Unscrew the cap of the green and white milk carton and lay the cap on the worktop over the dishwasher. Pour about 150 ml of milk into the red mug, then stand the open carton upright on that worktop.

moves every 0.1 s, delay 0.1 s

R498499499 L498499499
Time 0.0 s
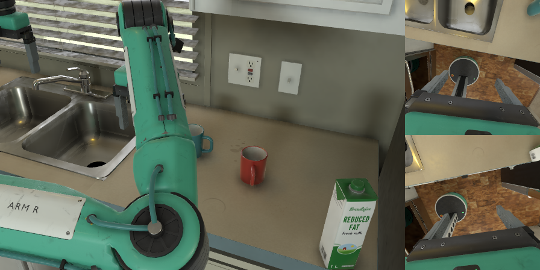C533 R477603410500600500593500463110e490587326 L391592466500600500593500463110e302554487

R504502499501502498500 L498499499500503500500
R512507499503505496500 L498499499500509500500
R521512499505507493500 L499499499500512500500
R529517498507510490500 L499499499500513500500
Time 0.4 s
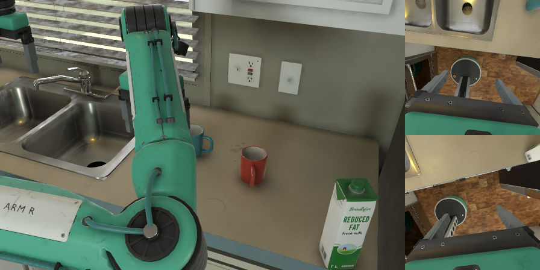C533 R483607410506600504590496457110e489586321 L390592466500600500588500453110e302554487

R533519498508512489500 L498499499500513500500
R534519498508512489500 L498499499500513500500
R534519499508512489500 L498500500500513500500
R535519499508512489500 L498500500500512499500
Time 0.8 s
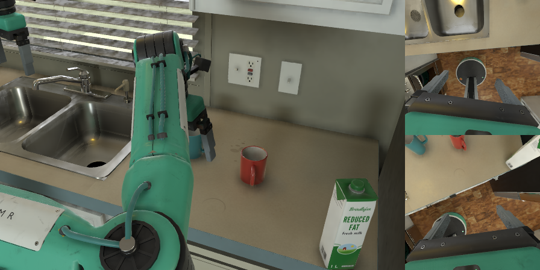C533 R499616409523596512580488441110e485581311 L390592465500600500577500436110e303556488

R535519498508512488500 L498499499500512499500
R535519497508512488500 L498499499500513500500e501495498
R536519497509512489500 L499499499500513500500e500488496
R536519497509512489500 L499499499500512500500
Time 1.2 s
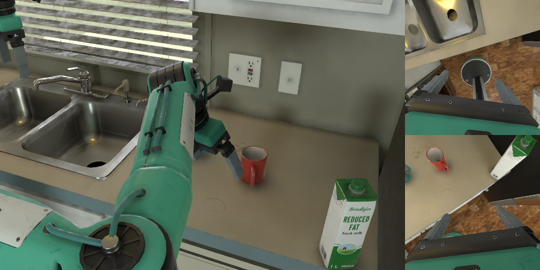C533 R518626408544588518563484424110e483578305 L391591465500600500561500421110e302554487

R536519497508513488500 L498499499500512500500
R536519498508512488500 L498499500500513500500
R536519498508512489500 L498499500500513500500e501501500
R536519497508512489500 L498500499500512500500
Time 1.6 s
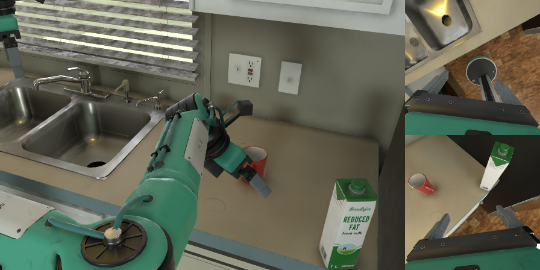C533 R532634407559578518547484413110e483578306 L390592466500600500546500411110e302555487

R536519496508512489500 L498499499501512500500
R536519496509513488500 L499499499500513500500
R536520496509513488500 L499499499500510500500
R537520497508512489500
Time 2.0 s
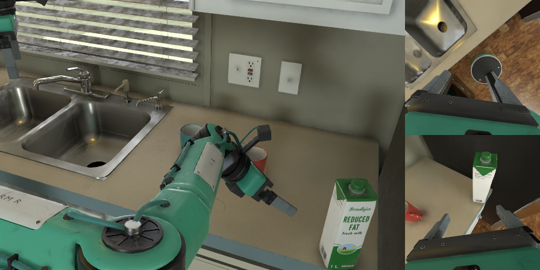C533 R551645405576563513525490404110e485582310 L391592466500600501529501404110e303556487

R537520496508512489500
R536519495508512488500
R531517495507511490500
R524513497506509492500
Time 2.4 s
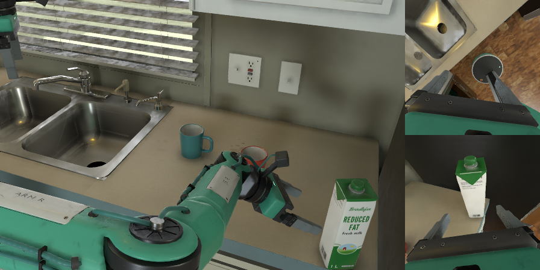C533 R565653404586551506509497400110e488589318 L391592466500600501529501404110e302556487

R514507498504505494500
R504502499
hold
R498498499500501500500
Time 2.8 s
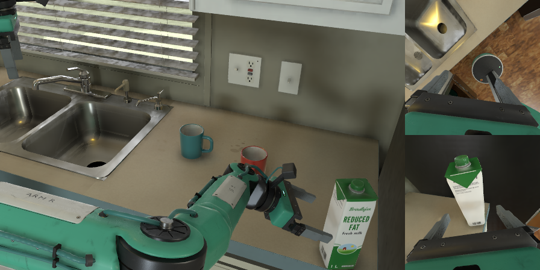C533 R569655403588547504504500400110e489592321 L391592466500600501529501404110e302556487

L498499499
R499498500500500500500
hold
hold
R498497500 L497499498
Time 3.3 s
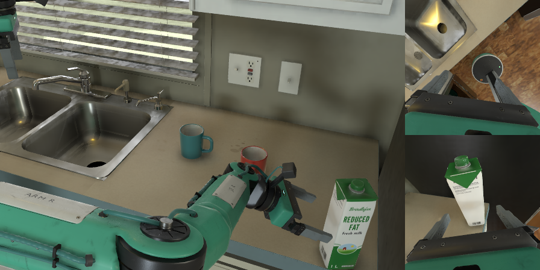C533 R569655403588547503504500400110e489592321 L391592466500600501529501404110e302556487

L496498498
R498497499
hold
hold
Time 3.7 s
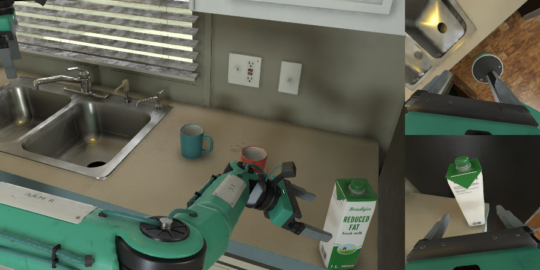C533 R569655403588547503504500400110e489592321 L390591465500600501529501404110e302555487

R506503500
R514508500
R521512501
R526514501500500500493
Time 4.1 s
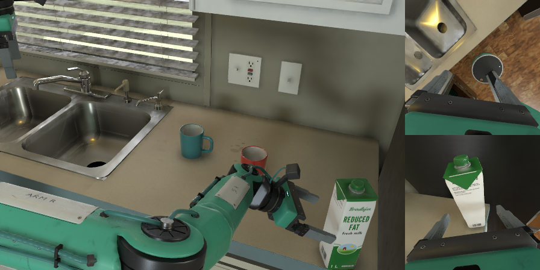C533 R574658403588547503504500400110e490595324 L390591465500600501529501404110e302556487

R526514501
R523512500500500500492e503512519
R517508499 L498499499
R510503500
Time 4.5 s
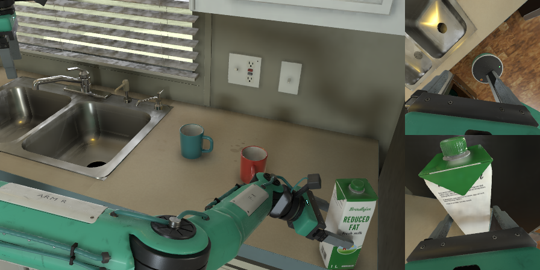C533 R585664404588547503504500400095e490600330 L390591465500600501529501404110e302556487

R504501499
hold
hold
R498499500500500500460
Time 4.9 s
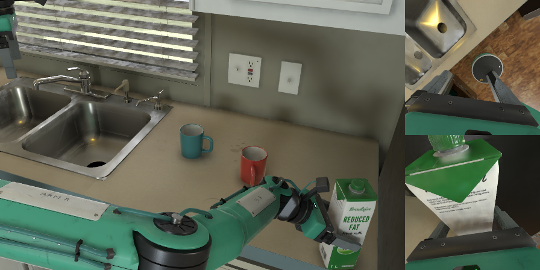C533 R588665404588547503504500400095e491600331 L390591465500600501529501404110e302556487

R498499499500501500460
R499498499500500499460
R499498500500500499460
R499498499500500500490
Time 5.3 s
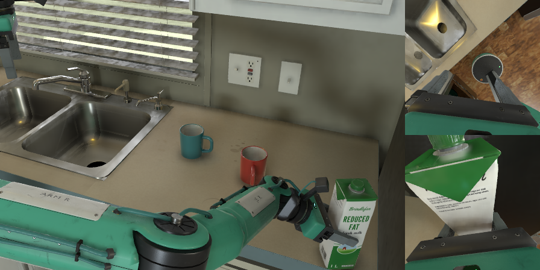C533 R587665404588547503503500400067e491601331 L390591465500600501529501404110e302556487

R499498499500500500490
R498498499500500500490
hold
hold
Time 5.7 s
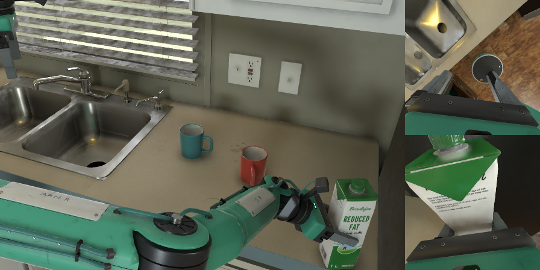C533 R587665404588547503504500400067e491601331 L390591465500600501529501404110e302556487

hold
hold
hold
hold
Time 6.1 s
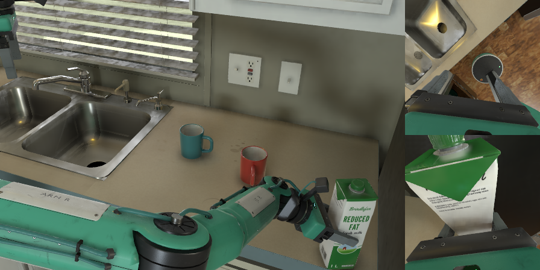C533 R587665404588547503504500400067e491601331 L390591465500600501529501404110e302556487

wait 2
R498489499
R498479499
R499471498
R497471499
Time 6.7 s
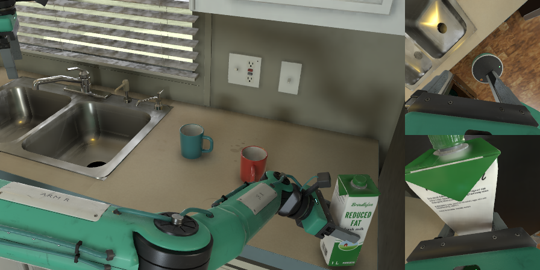C533 R588658404588548503503500400067e490598329 L390591465500600501529501404110e302556487

R497480499
hold
hold
hold
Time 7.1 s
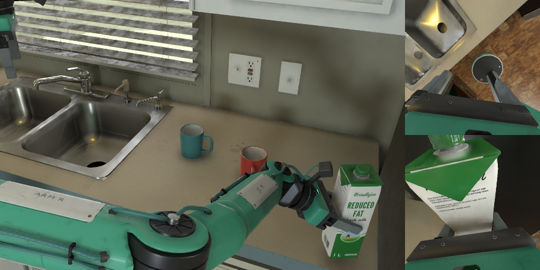C533 R587655404588548503504500400067e490597328 L390591465500600501529501404110e302556487

R487497505500499499500 L507505501500499499485
R474497511500497499500 L517511504500499499464
R463497517500495499500 L527517507500498500500
R456498520500494499500 L534522508500498500473
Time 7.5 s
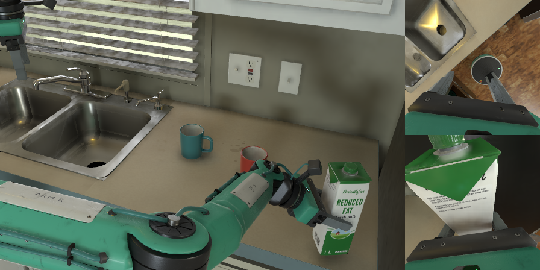C533 R578656408588547507508499400067e490596326 L398596467500600500531500405074e309558486

R452500523501493499500 L537523508500498499500
R452499523501493500500 L537523509500497499495
R452498522500493500500 L537523509501497499500
R452498522500493499500 L536522508501498499500
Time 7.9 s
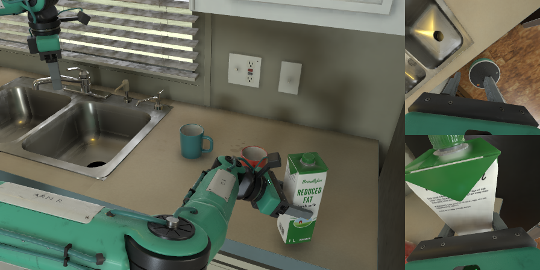C533 R555657420586547517520500402067e490595325 L418608472500600500535500406055e324564481

R452499523500493499500 L530518507501498499500
R451499523500493500500 L521512505
R450498523500493500500 L510506503
R450498522501493499500e502506512 L501501500
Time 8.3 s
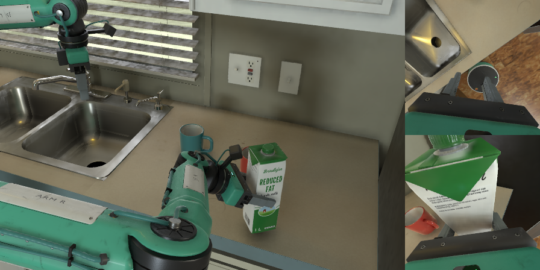C533 R535658430584547526530500405067e490598327 L426613474500600500537500407055e333568476

R451498522501492499500
R451498523500492499500
R451499522500493500500
R451499522500492500500
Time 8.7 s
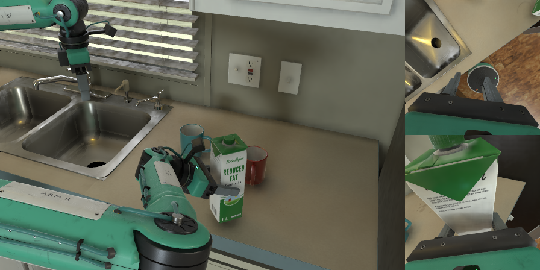C533 R514658440581547536541500409067e491602333 L426613474500600500537500407055e333568476

R451499521500492499500
R451498521501492500500
R451498521501492500500
R451498521500492499500e498516526
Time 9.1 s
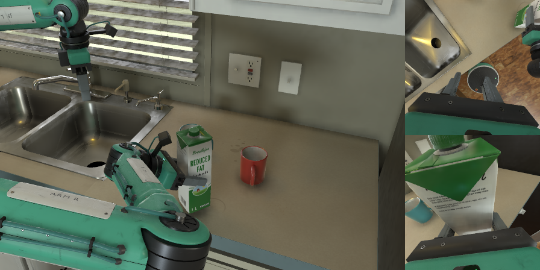C533 R495659448576547544550500414067e490610341 L426613474500600500537500407055e333568476

R451498521500492499500e497516528
R451497521500492500500e495518528
R451498520500492500500e494518529
R450498520501492500500e492518531
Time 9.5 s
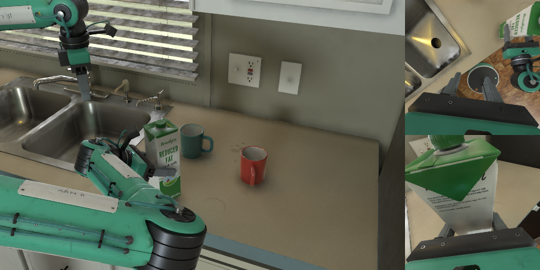C533 R474659458570547553561500420067e488617354 L426613474500600500537500407055e333568476

R450498519501492500500e491518530
R450498519500491500500e489517531
R450498520500491500500e488517532
R451497520501492499500e486516533
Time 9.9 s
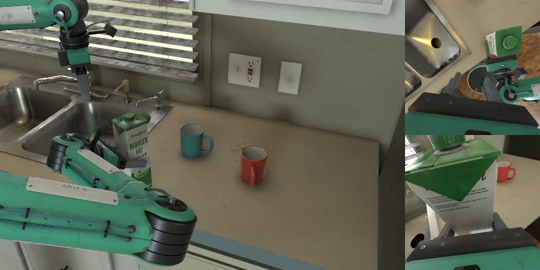C533 R452659467563548562570500429067e483625368 L426613474500600500537500407055e333568476

R451497519501491499500e484515533
R452497518500491500500e483513532
R459497515500493500500e485511527
R469497510501495500500e488507520
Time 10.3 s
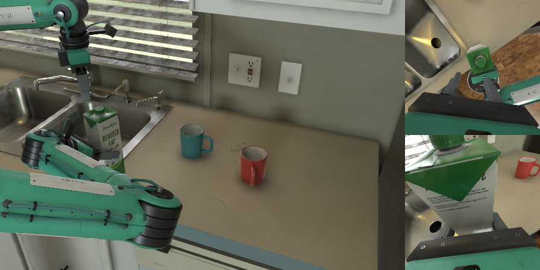C533 R432659476555547569578500438067e476631382 L426613474500600500537500407055e333568476

R483498504501497500500
hold
R499497499
hold
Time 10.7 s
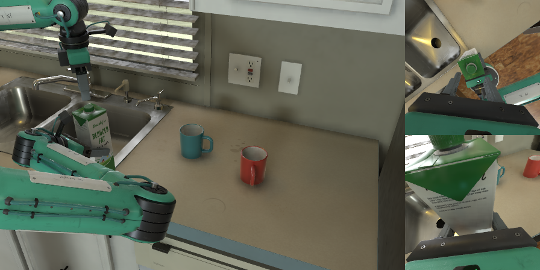C533 R429659477553547571580500440067e475632384 L426613474500600500537500407055e333568476

L498500499500500500497
L498506500
L499513501500500500491
L499518501
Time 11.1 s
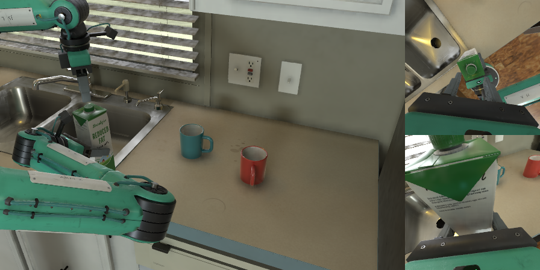C533 R428659477553547571580500440067e475632384 L426616475500600500537500407045e334569476

L499520501500500500497
L498517500
L498510499
L498504499
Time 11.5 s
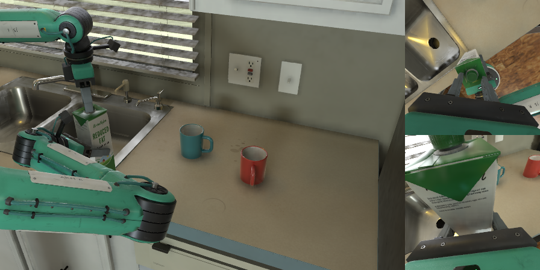C533 R429659477553547571580500440067e475632384 L427624475500600500537500407042e334573477

hold
hold
L498499499500500500460
L498499499500500500460
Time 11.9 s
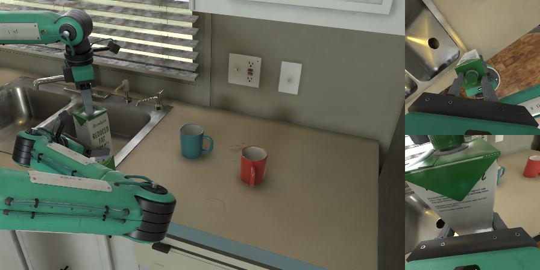C533 R429659477553547571580500440067e475632384 L427625475500600500537500407037e334574477

L498499499500500499464
hold
L498498498500500500500
hold
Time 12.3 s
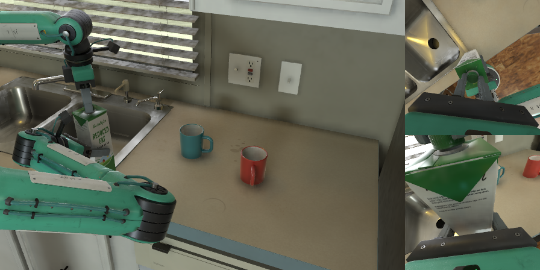C533 R428659477553547571580500440067e475632384 L427625475500600500537500407026e334574477

hold
hold
L498499499
L498499499500494500500
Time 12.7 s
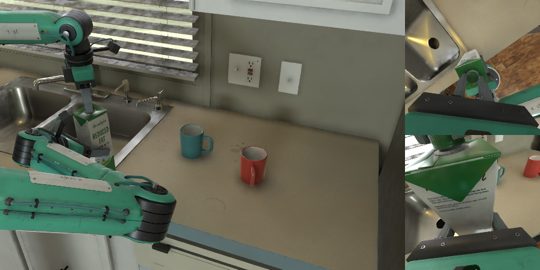C533 R428659477553547571580500440067e475632384 L427625475500600500538500407026e334574477

L498499499500483500500
L498498498500469499500
L498498498499456499500
L498498499499449500500e501496498
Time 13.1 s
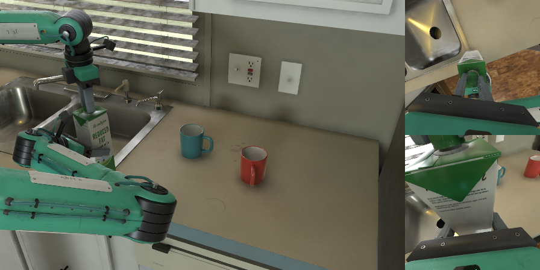C533 R428659477552547571580500441067e475632384 L427624475500600500573500432026e333573477

L498498500500447500500
L498498499500447500500
L498499499500447500500
L497499499500448500500
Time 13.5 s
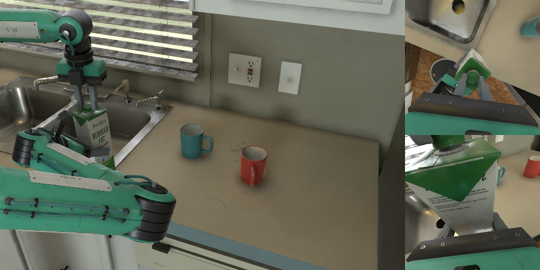C533 R428659477553547571580500440067e475632384 L427624475500600500599500516026e333571477

L497498499500448500500
L497498499500447500500
L497498499500447501500
L497499499499447501500
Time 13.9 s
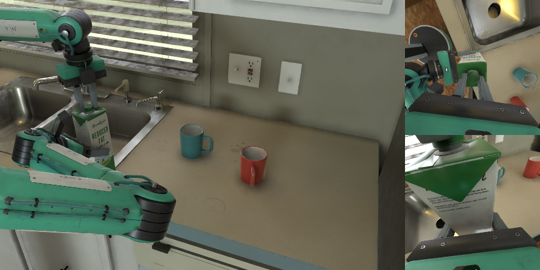C533 R428659477553547571580500440067e475632384 L427624475501600500556499583026e333569477

L497499499499447501500
L497498499500447501500
L497498499500447501500e503493496
L497499498499447501500
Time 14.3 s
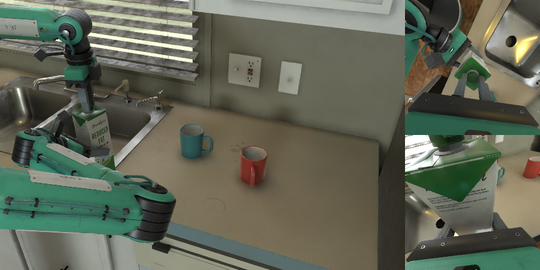C533 R428659477553547571580499440067e475632384 L427624475501600500488500599026e333566476

L497499498499447501500
L497499498500448501500
L497498498500448500500
L497498498500447500500
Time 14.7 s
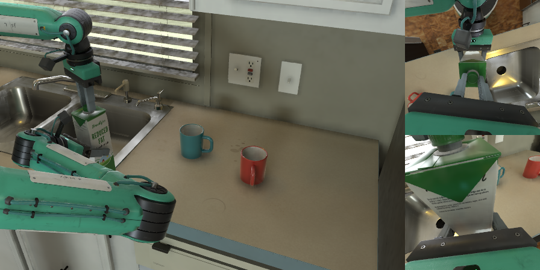C533 R428659477553546571580500440067e475632384 L427624475501600500419500559026e333563475

L498499498499447501500
L498499498499447501500
L498499498500448500500
L498498498500448500500
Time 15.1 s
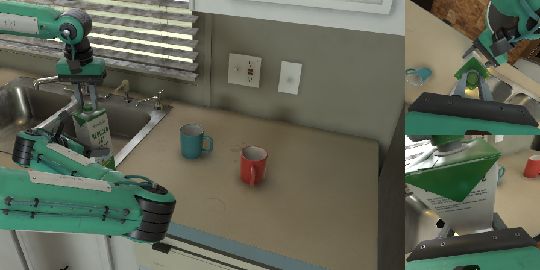C533 R429659477553547571580500440067e475632384 L427624475501600500402501482026e333560474

L497498498499447500500e504491494
L497498499499447500500
L498498499500447501500
L498497499500459500500
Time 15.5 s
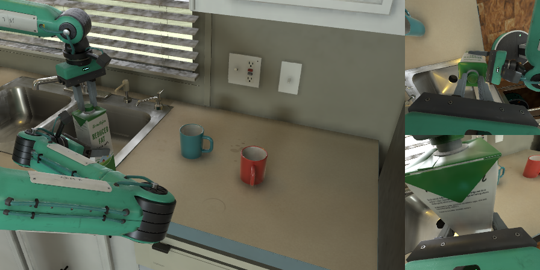C533 R428659477553547571580500440067e475632384 L427624475500600500446500416026e334555471

L498495499500481500500
L498495499
hold
hold
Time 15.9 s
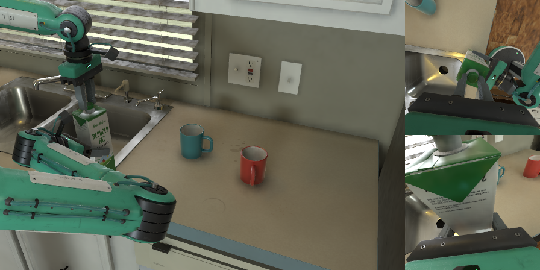C533 R429659477553547571580500440067e475632384 L427622475500600500461500408026e334554471

hold
L498495499
R500497498 L498491499
R508495492500501499500 L498488499
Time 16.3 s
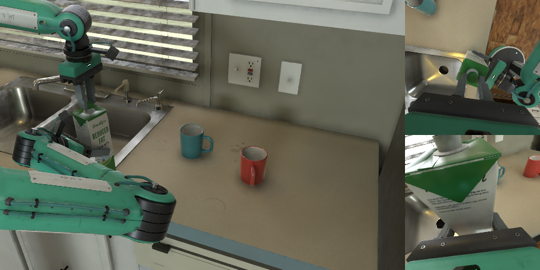C533 R429659477553547571580500440067e475632384 L427621475500600500461500408026e334553470

R519492484 L498485499
R531490478501502500500 L499483499
R540489475501503500500e522477461 L501487498500500498500
R544487477500503499500e522472460 L507507496499498494500
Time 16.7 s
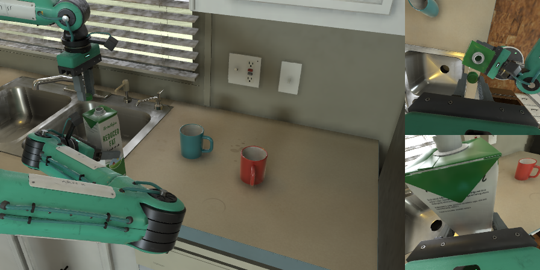C533 R445656467555547569578500437067e483626370 L428615475502600500461501408026e334550470

R545486482500503499500e519473460 L514527495497496490500
R546488487e514475462 L517537495496496488500
R548488491500503499500e511475466 L517539494496496487500
R549487496501503499500e508476472 L517539493497496487500
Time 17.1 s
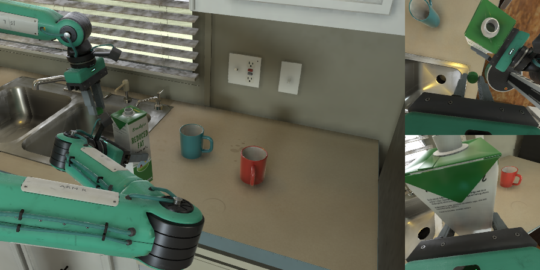C533 R464652463558547567576500435067e489614354 L435630473517598495466501406026e333559474

R549487500501503499500 L517538493497496486500
R549488503 L518538493496495486500
R546488507500502500500 L518538494496495486500
R538490507500502500500 L518539494496496486500
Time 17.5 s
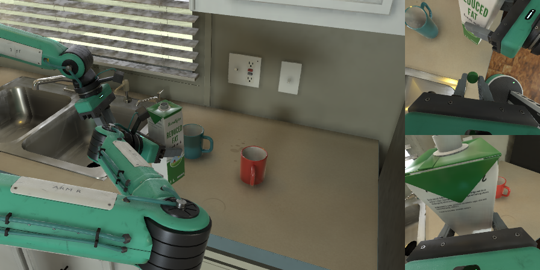C533 R486648465560547565573500432067e491606345 L444648470537592492473502404026e333572477

R527491505 L517538494496495485500
R513494502501501499500 L517536494496495485500
L516534493497496487500
L515533494498497489500
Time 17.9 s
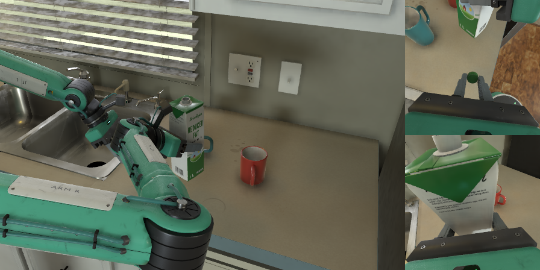C533 R495647467561547564572500431067e491605344 L453665468556582489480500402026e334587478

R498496499 L515531495498497492500
L514528496499498495500
L512525497500499497500
L509519497
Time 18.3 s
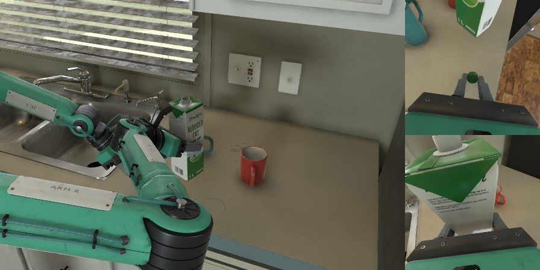C533 R495647467561547564572500431067e491605344 L460679467563577489483500401026e339600473

L505513497
L501505498
L499500499
hold
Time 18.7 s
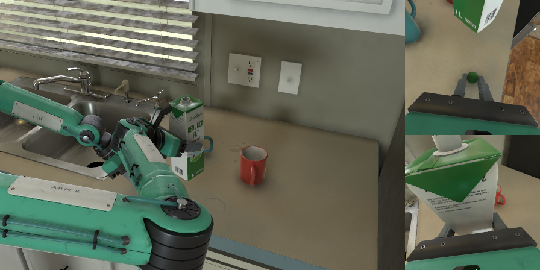C533 R495647467561547564572500431067e491605344 L461683467563577489483500401026e341604471

hold
hold
hold
hold
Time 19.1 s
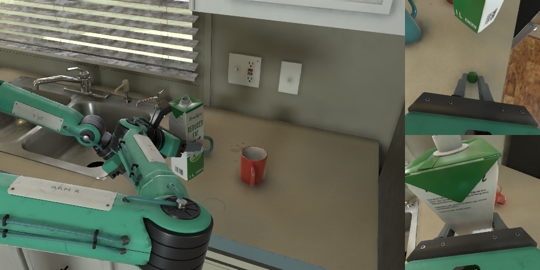C533 R495647467561547564572500431067e491605344 L462683467563577489483500401026e341604471

L497497498
hold
hold
hold
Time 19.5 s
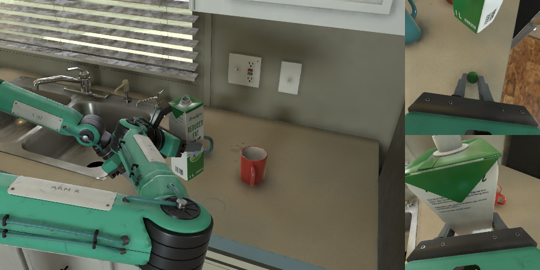C533 R495647467561547564572500431067e491605344 L461682466563577489483500401026e340603471

L498500499
L498502499
L498503499
L498503499
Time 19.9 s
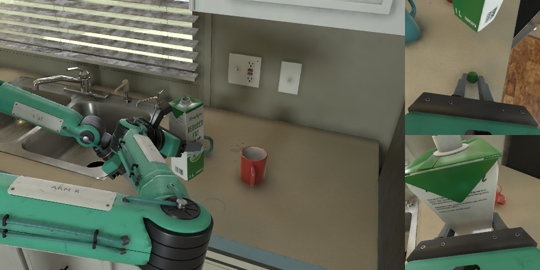C533 R495647467561547564572500431067e491605344 L461684466563577489483500401026e341605471

L498504499
L498504498
L498504498
L498504499
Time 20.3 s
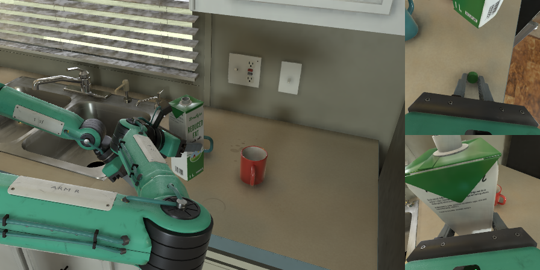C533 R494647467561547564572500431067e491605344 L461686466563577489483500401026e341606470

L498498499
hold
hold
hold
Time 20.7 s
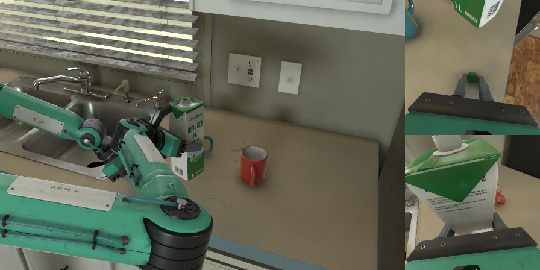C533 R495647467561547564572500431067e491605344 L461686466563577489483500401026e341606470

hold
hold
L498498499500500500514
hold
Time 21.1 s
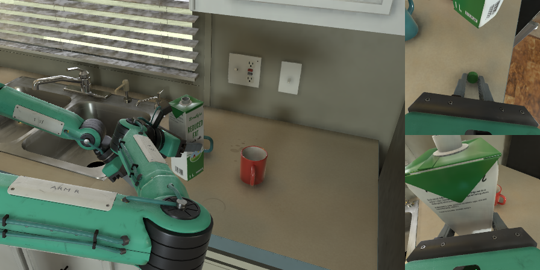C533 R495647467561547564572500431067e491605344 L461686467563577489483500401037e341606470

hold
hold
R502498496499500499500 L496493499500500500505
R509499491496501498500 L491485500
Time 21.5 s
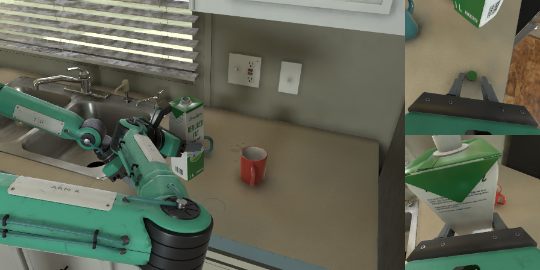C533 R495647466561547564572499431067e491605344 L461685467563577489483500401045e340605470

R517501486493501497500 L485474501501501500511
R523502482491501496500 L481464503502502499500
R527503480490502496500 L485464504505504499509
R529503481489502496500 L494472505510508499500
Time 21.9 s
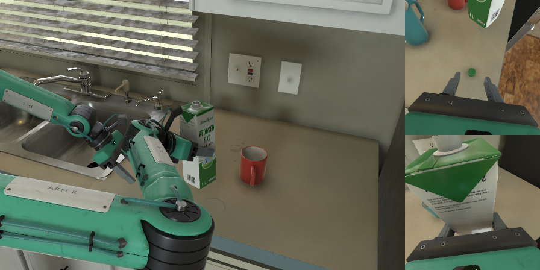C533 R506649459565552555571486431067e491602339 L455671468563577490480504402065e335592477

R531503484489501496500 L501478505513512499508
R532503487489502495500 L503481505514513499500
R532503490489502495500 L502481506514512499508
R531502493489502496500 L502481506514512498500
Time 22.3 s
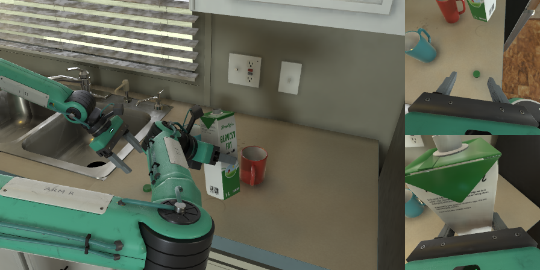C533 R521653454569557544568470433067e492601338 L457663471563578495463524410081e335586477

R532501496489502496500e501501513 L502481506514512498508
R533501499489501496500e501502516 L502481505514512498500
R533500501489501495500e501503521 L503480504514512498506
R532501502489502495500 L504479504514511499500
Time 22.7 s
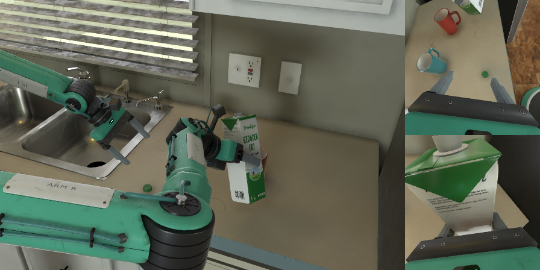C533 R537655453574560532564454438067e492601344 L459655474564576500448543426095e335581477

R529500502489502496500 L504479503514511499505
R524501500489501496500 L504478502514512498500
R518500498489501496500 L504477501513512498504
R511500496488501496500 L505476500514512498500
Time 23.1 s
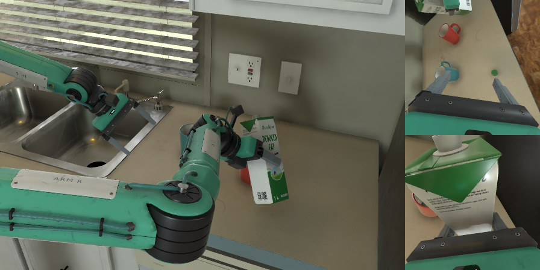C533 R549657454577560520560441446067e492603352 L462646475566575504437558448104e336576476

R505500496488500496500 L506475499514512498503
R501500494488500496500 L506475498514512499500
R499500493488500496500 L507474498514512499500
R499500494488500496500 L507473496514512498500
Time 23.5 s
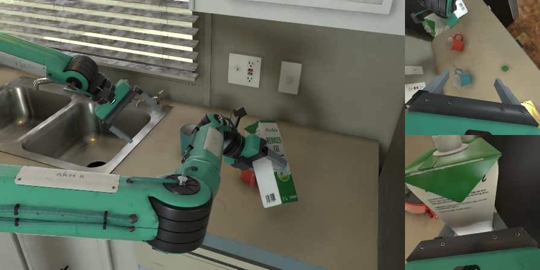C533 R552659451581558508556427460067e491604356 L466634475569572507431569478107e337571474

R500499494489500496500 L507472496514511498503
R499500494489500496500 L508472495514511498500
R499500493489500496500 L509471494513512498500
R499499495491500497500 L509470494513512498500
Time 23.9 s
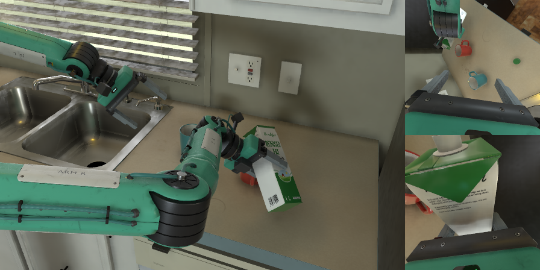C533 R553661449584554498552419473067e491605360 L471621473572569509431572505110e339566472

R498498497495500498500 L509471494514512499500
R497497498498500499500 L509470493514512498500
L509470492514512498500
L509470493514512498500
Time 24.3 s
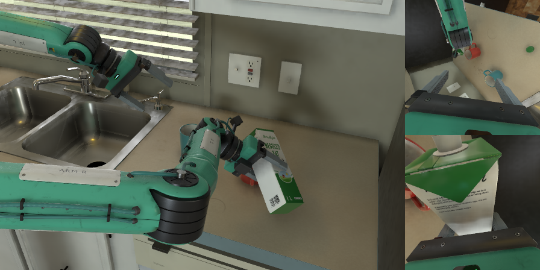C533 R553661448584554496552418476067e491605361 L475610471575565510435570530110e341562469

R497496500499500499500 L507473494512510498500
R498496500 L505478495510508499500
L503486496507505499500
L500493497
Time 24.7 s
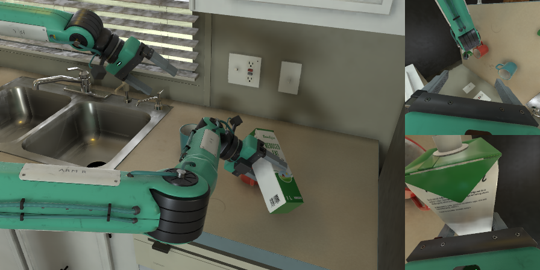C533 R553661449584554496551417477067e491606361 L479602469577563510441564549110e343560466

hold
hold
R497496499
hold
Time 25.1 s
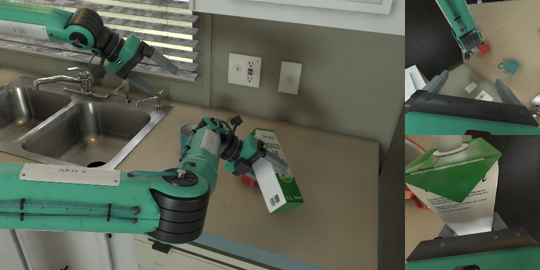C533 R553661449584554496551418476067e491606361 L479601469577563510441565549110e343560466

hold
L497499499
hold
L496499499
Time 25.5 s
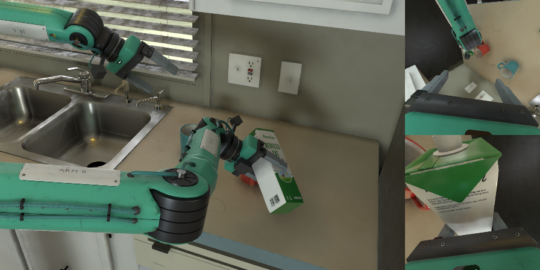C533 R553661449584554496551418476067e491606361 L479601469577563510441565549110e343560467

hold
hold
R498495498499500499500
R498495498498500499500
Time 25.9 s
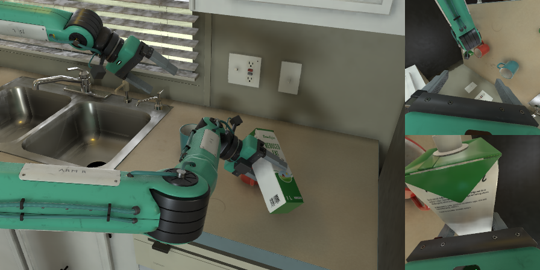C533 R553661448584553496551417477067e491605361 L478601469577563510441565549110e342560467

R499494497496500498500
R499492497494500498500
R498490496493501498500
R498490496493501497500
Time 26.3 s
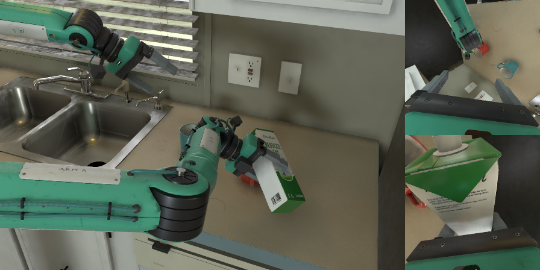C533 R553659447585551491550415483067e491605363 L478601469577563510441565549110e342560467

R499490496492500497500
R499490496492500498500
R498491497494500498500
R497492498496500498500
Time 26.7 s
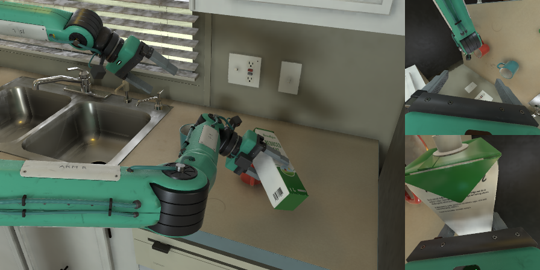C533 R553656446587547486547412493067e490605364 L478601469577563510441565549110e342560467

R498492498496500498500
R498492497496500498500
R498492497496500498500e500496507
R499493497497500498500e500496507
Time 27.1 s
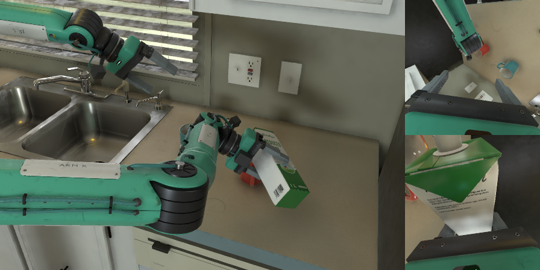C533 R553655445588545483545411499067e491603365 L478602469577563510441565549110e342560467

R499493498497500499500e499499505
R498494497497500499500
R498494497498500499500
R498494498498500499500
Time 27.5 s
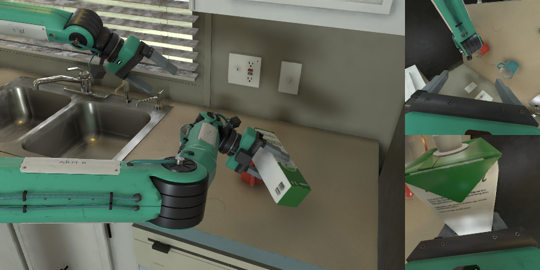C533 R554654444588543481544410502067e491603365 L478601469577563510441565549110e342560467

R498494498498500499500
R498495498498500499500
R498495498
R497495499499500499500
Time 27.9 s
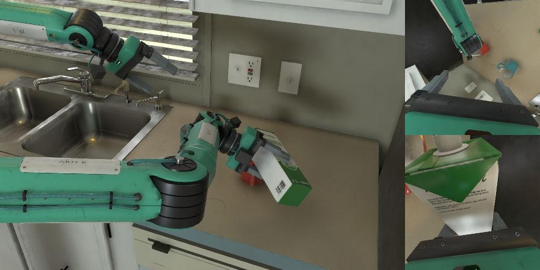C533 R554653444589542480544410505067e491603366 L478601469577563510441565549110e342560467

R497495499499500499500
R498495499499500499500
hold
hold
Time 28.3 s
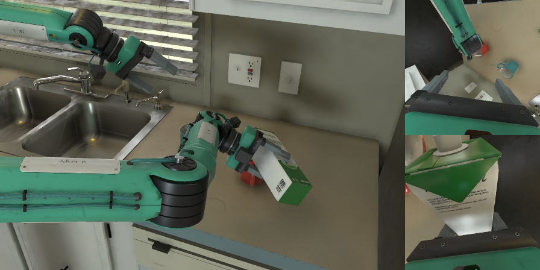C533 R554652444589541479543410506067e491602366 L478601469577563510441565549110e342560467

hold
hold
hold
hold
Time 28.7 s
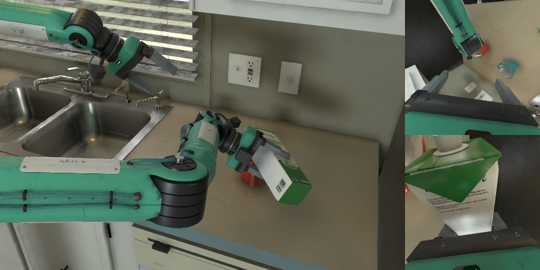C533 R554652444589541479543410506067e491602366 L478601469577563510441565549110e342560467

hold
hold
hold
hold
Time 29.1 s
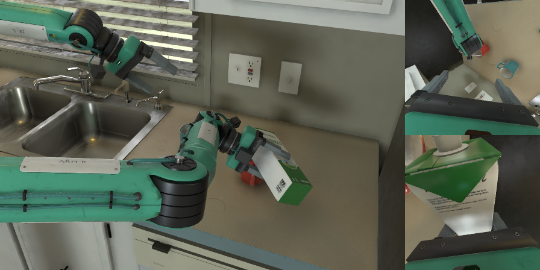C533 R554652444589541479543410506067e491602366 L478601469577563510441565549110e342560467

hold
hold
hold
hold
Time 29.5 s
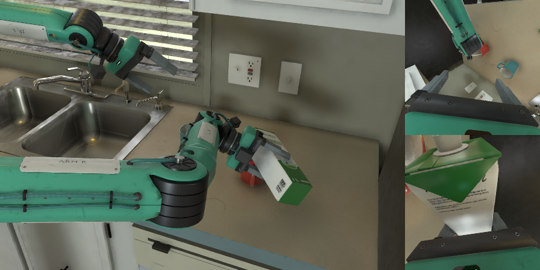C533 R554652444589541479543410506067e491602366 L478601469577563510441565549110e342560467

hold
hold
hold
hold
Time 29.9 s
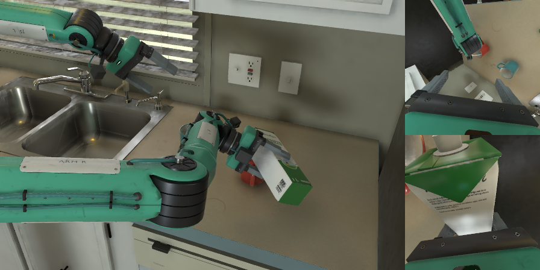C533 R554652444589541479543410506067e491602366 L478601469577563510441565549110e342560467

hold
hold
R497496499499500499500
hold
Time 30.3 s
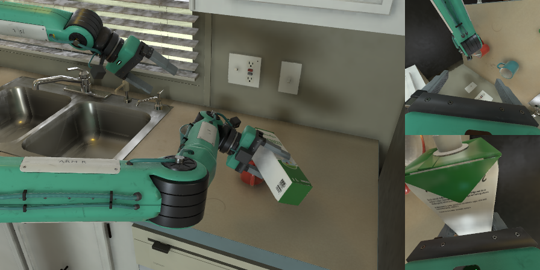C533 R554652444589541479543410507067e491602366 L478601469577563510441565549110e342560467

R498496500
hold
hold
hold
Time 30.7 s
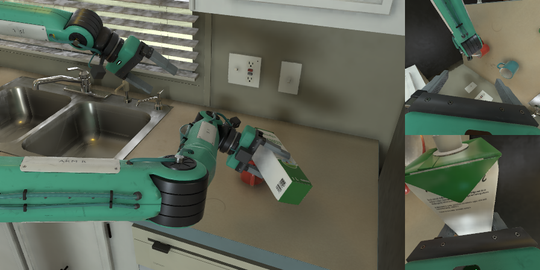C533 R554652444589541479543410507067e490602366 L478601469577563510441565549110e342560467

hold
hold
hold
hold
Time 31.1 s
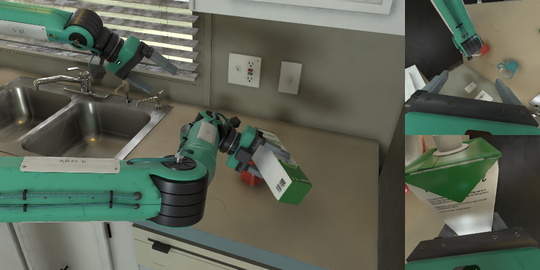C533 R554652444589541479543410507067e490602366 L478601469577563510441565549110e342560467

hold
hold
hold
hold
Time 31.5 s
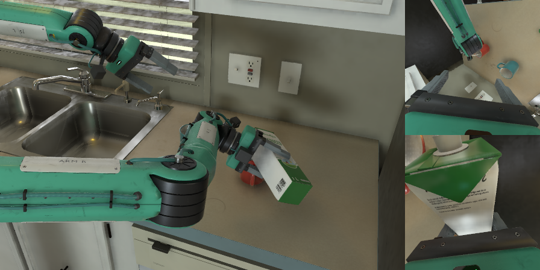C533 R554652444589541479543410507067e490602366 L478601469577563510441565549110e342560467

hold
hold
hold
hold
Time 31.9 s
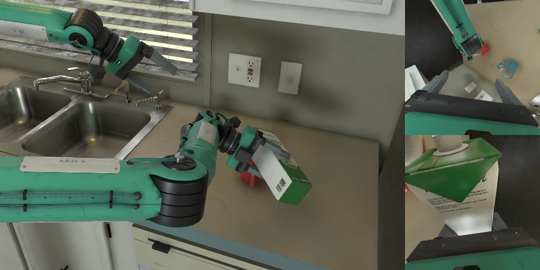C533 R554652444589541479543410507067e490602366 L478601469577563510441565549110e342560467

hold
R497499500503500501500
R497502501506500501500
R497506503509500502500
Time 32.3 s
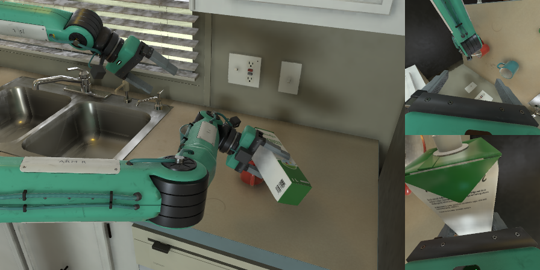C533 R554654445588543482544410501067e491603366 L478601469577563510441565549110e342560467

R496508505512500503500
R496508506513500503500
R496508505512500503500
R497505503509499502500
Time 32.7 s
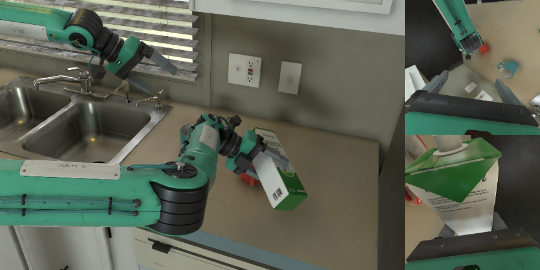C533 R553658447586551490549414486067e491604363 L478601469577563510441565549110e342560467

R497502502507499501500
hold
hold
hold
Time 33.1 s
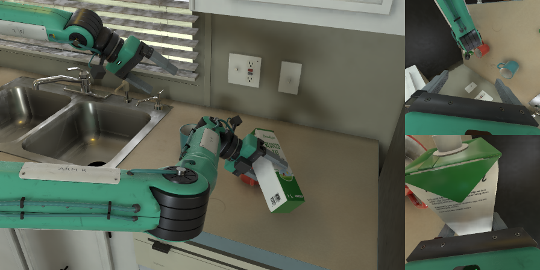C533 R553660448585552494550416480067e491605362 L478601469577563510441565549110e342560467

hold
hold
hold
hold
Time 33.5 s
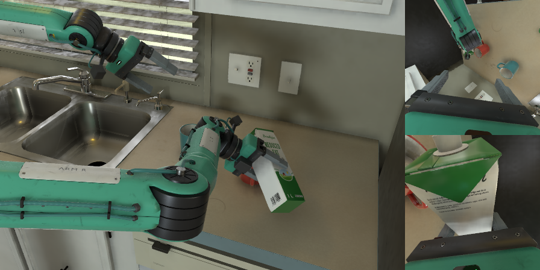C533 R553660448585552494550416480067e491605362 L478601469577563510441565549110e342560467

hold
hold
hold
hold
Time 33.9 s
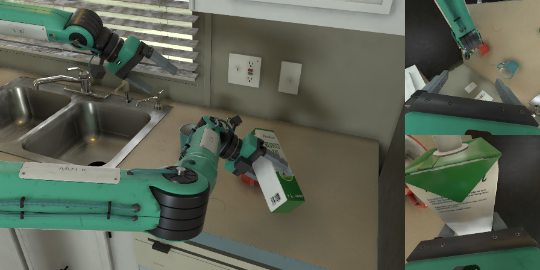C533 R553660448585552494550416481067e491605362 L478601469577563510441565549110e342560467

hold
hold
hold
hold
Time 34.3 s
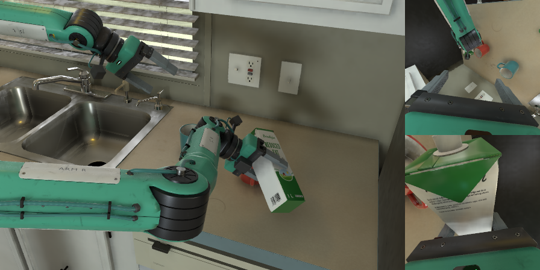C533 R553660448585552494550416481067e491605362 L478601469577563510441565549110e342560467

hold
hold
R498496499504500500500
R498494499508500502500
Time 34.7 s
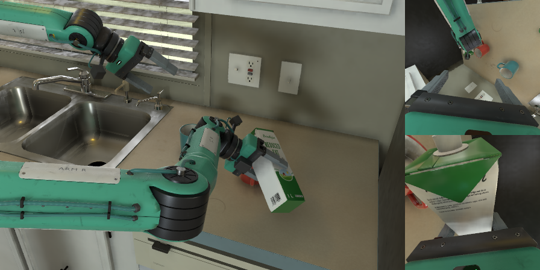C533 R553660448585553495551417478067e491605361 L478601469577563510441565549110e342560467

R498492498512500503500 L498498498
R498491498516500504500
R498492498517500504500
R498491498517500504500
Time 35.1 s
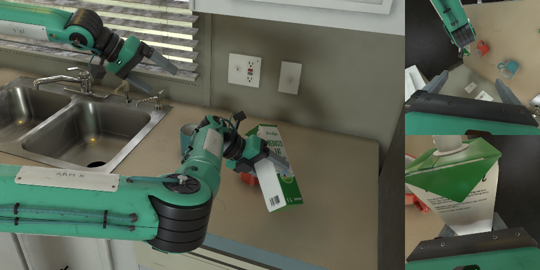C533 R553658448581558508556428460067e492603353 L479601469577563510441565549110e342560467

R498491499517500504500
R498492498517500504500
R498494498517500504500
R498496497517499504500
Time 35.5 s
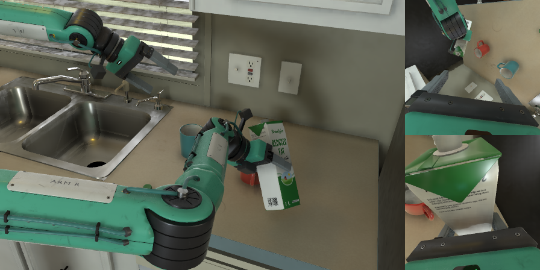C533 R553656447577560524561446442067e492601344 L479601469577563510441565549110e342560467

R498497497517499504500
R497497497517500505500
R498497497517500505500
R498498497517499504500
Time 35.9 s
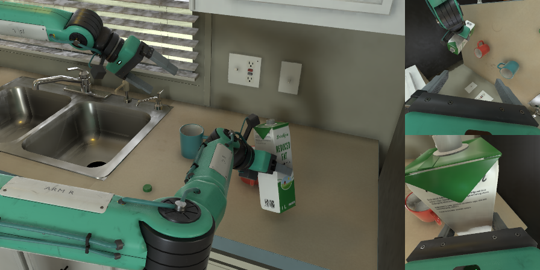C533 R553656447571557541565468431067e491600336 L479601469577563510441565549110e342560467

R499498497517499504500
R499498497517499504500
R500500496516500504500
R500506497515500504500
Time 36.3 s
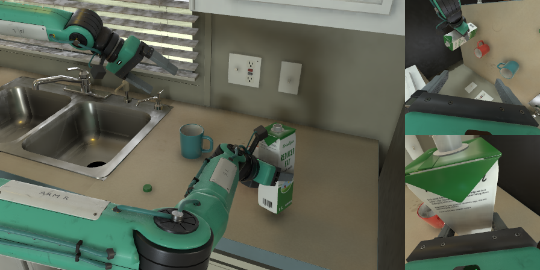C533 R553658446567548557567495426067e491598330 L479601469577563510441565549110e342560467

R500513498509500502500
R498517498
R498513499
R498506499
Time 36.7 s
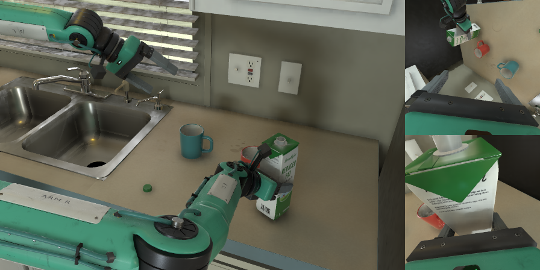C533 R554665445566546559567500426067e490601331 L479601469577563510441565549110e342560467

R498500499
hold
hold
hold
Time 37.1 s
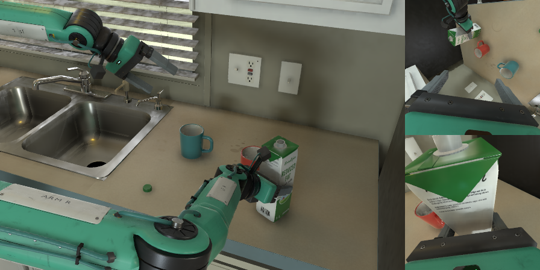C533 R554665445566546559567500426067e490602331 L478601469577563510441565549110e342560467

R498500499e501500505
R498502499
R498497499
hold
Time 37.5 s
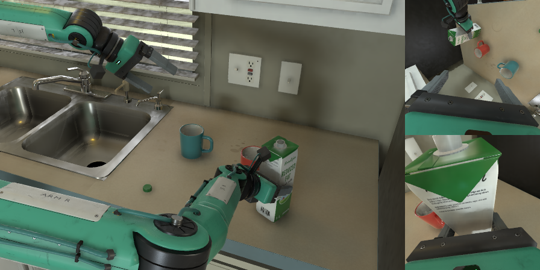C533 R553665445566546559567500426067e490601331 L478601469577563510441565549110e343560467

hold
hold
hold
hold
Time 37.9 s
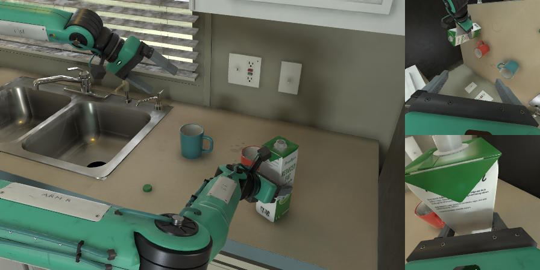C533 R553665445566546559567500426067e490601331 L478601469577563510441565549110e342560467

R499498500501500500528
hold
hold
R498499499
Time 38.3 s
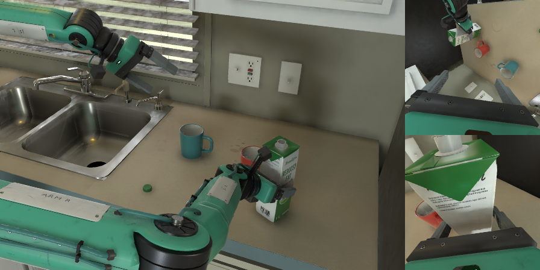C533 R553665446566546560567500426095e490601331 L478601469577563510441565549110e342560467

R497497497500500499506
R492492493
R485487488500500500508
R480480482
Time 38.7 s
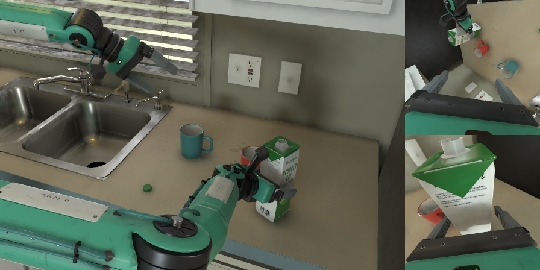C533 R550662443566546560567500426109e490598327 L479601469577563510441565549110e343560467

R477476479
R477474479
R479474481501499500500
R483478485
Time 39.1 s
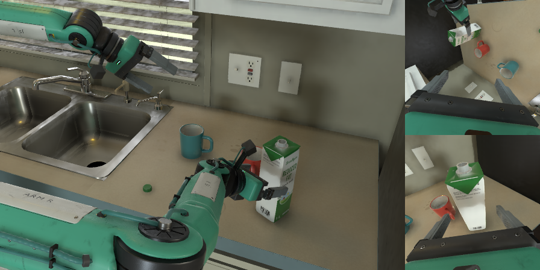C533 R541652434566545560567500426109e488588317 L478601469577562510441565549110e343560467

R488484489
R494491495
hold
hold
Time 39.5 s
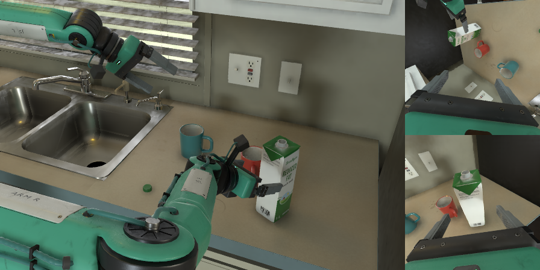C533 R538648431566545560568501426109e487585314 L478601469577563510441565549110e343560467

hold
hold
hold
hold
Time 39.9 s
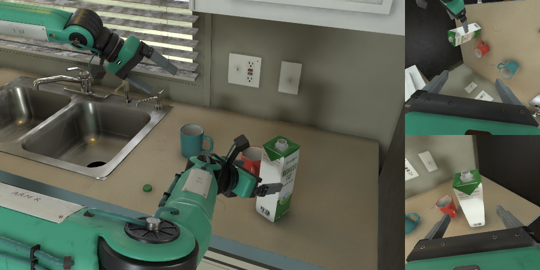C533 R538648431566545560568501426109e487585313 L478601469577563510441565549110e343560467

hold
hold
hold
hold
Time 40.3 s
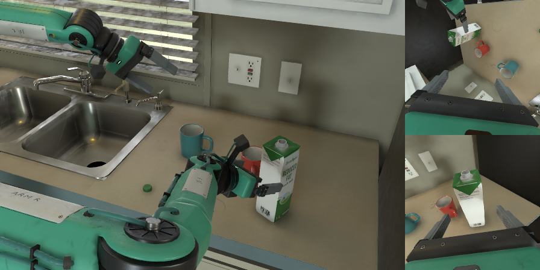C533 R538648431566545560568501426109e487585313 L478601469577563510441565549110e343560467

hold
hold
hold
hold
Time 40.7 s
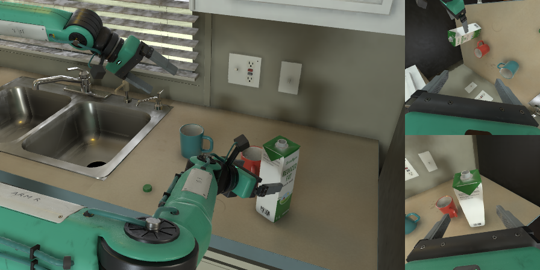C533 R538648431566545560568501426109e487585313 L478601469577563510441565549110e343560467

hold
hold
hold
hold
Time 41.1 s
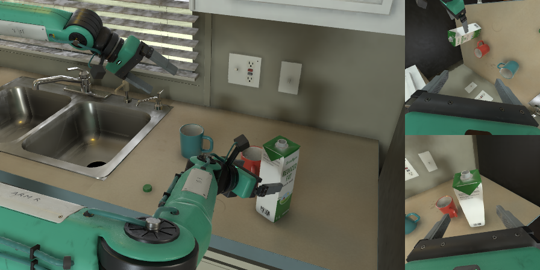C533 R538648431566545560568501426109e487585313 L478601469577563510441565549110e343560467

done
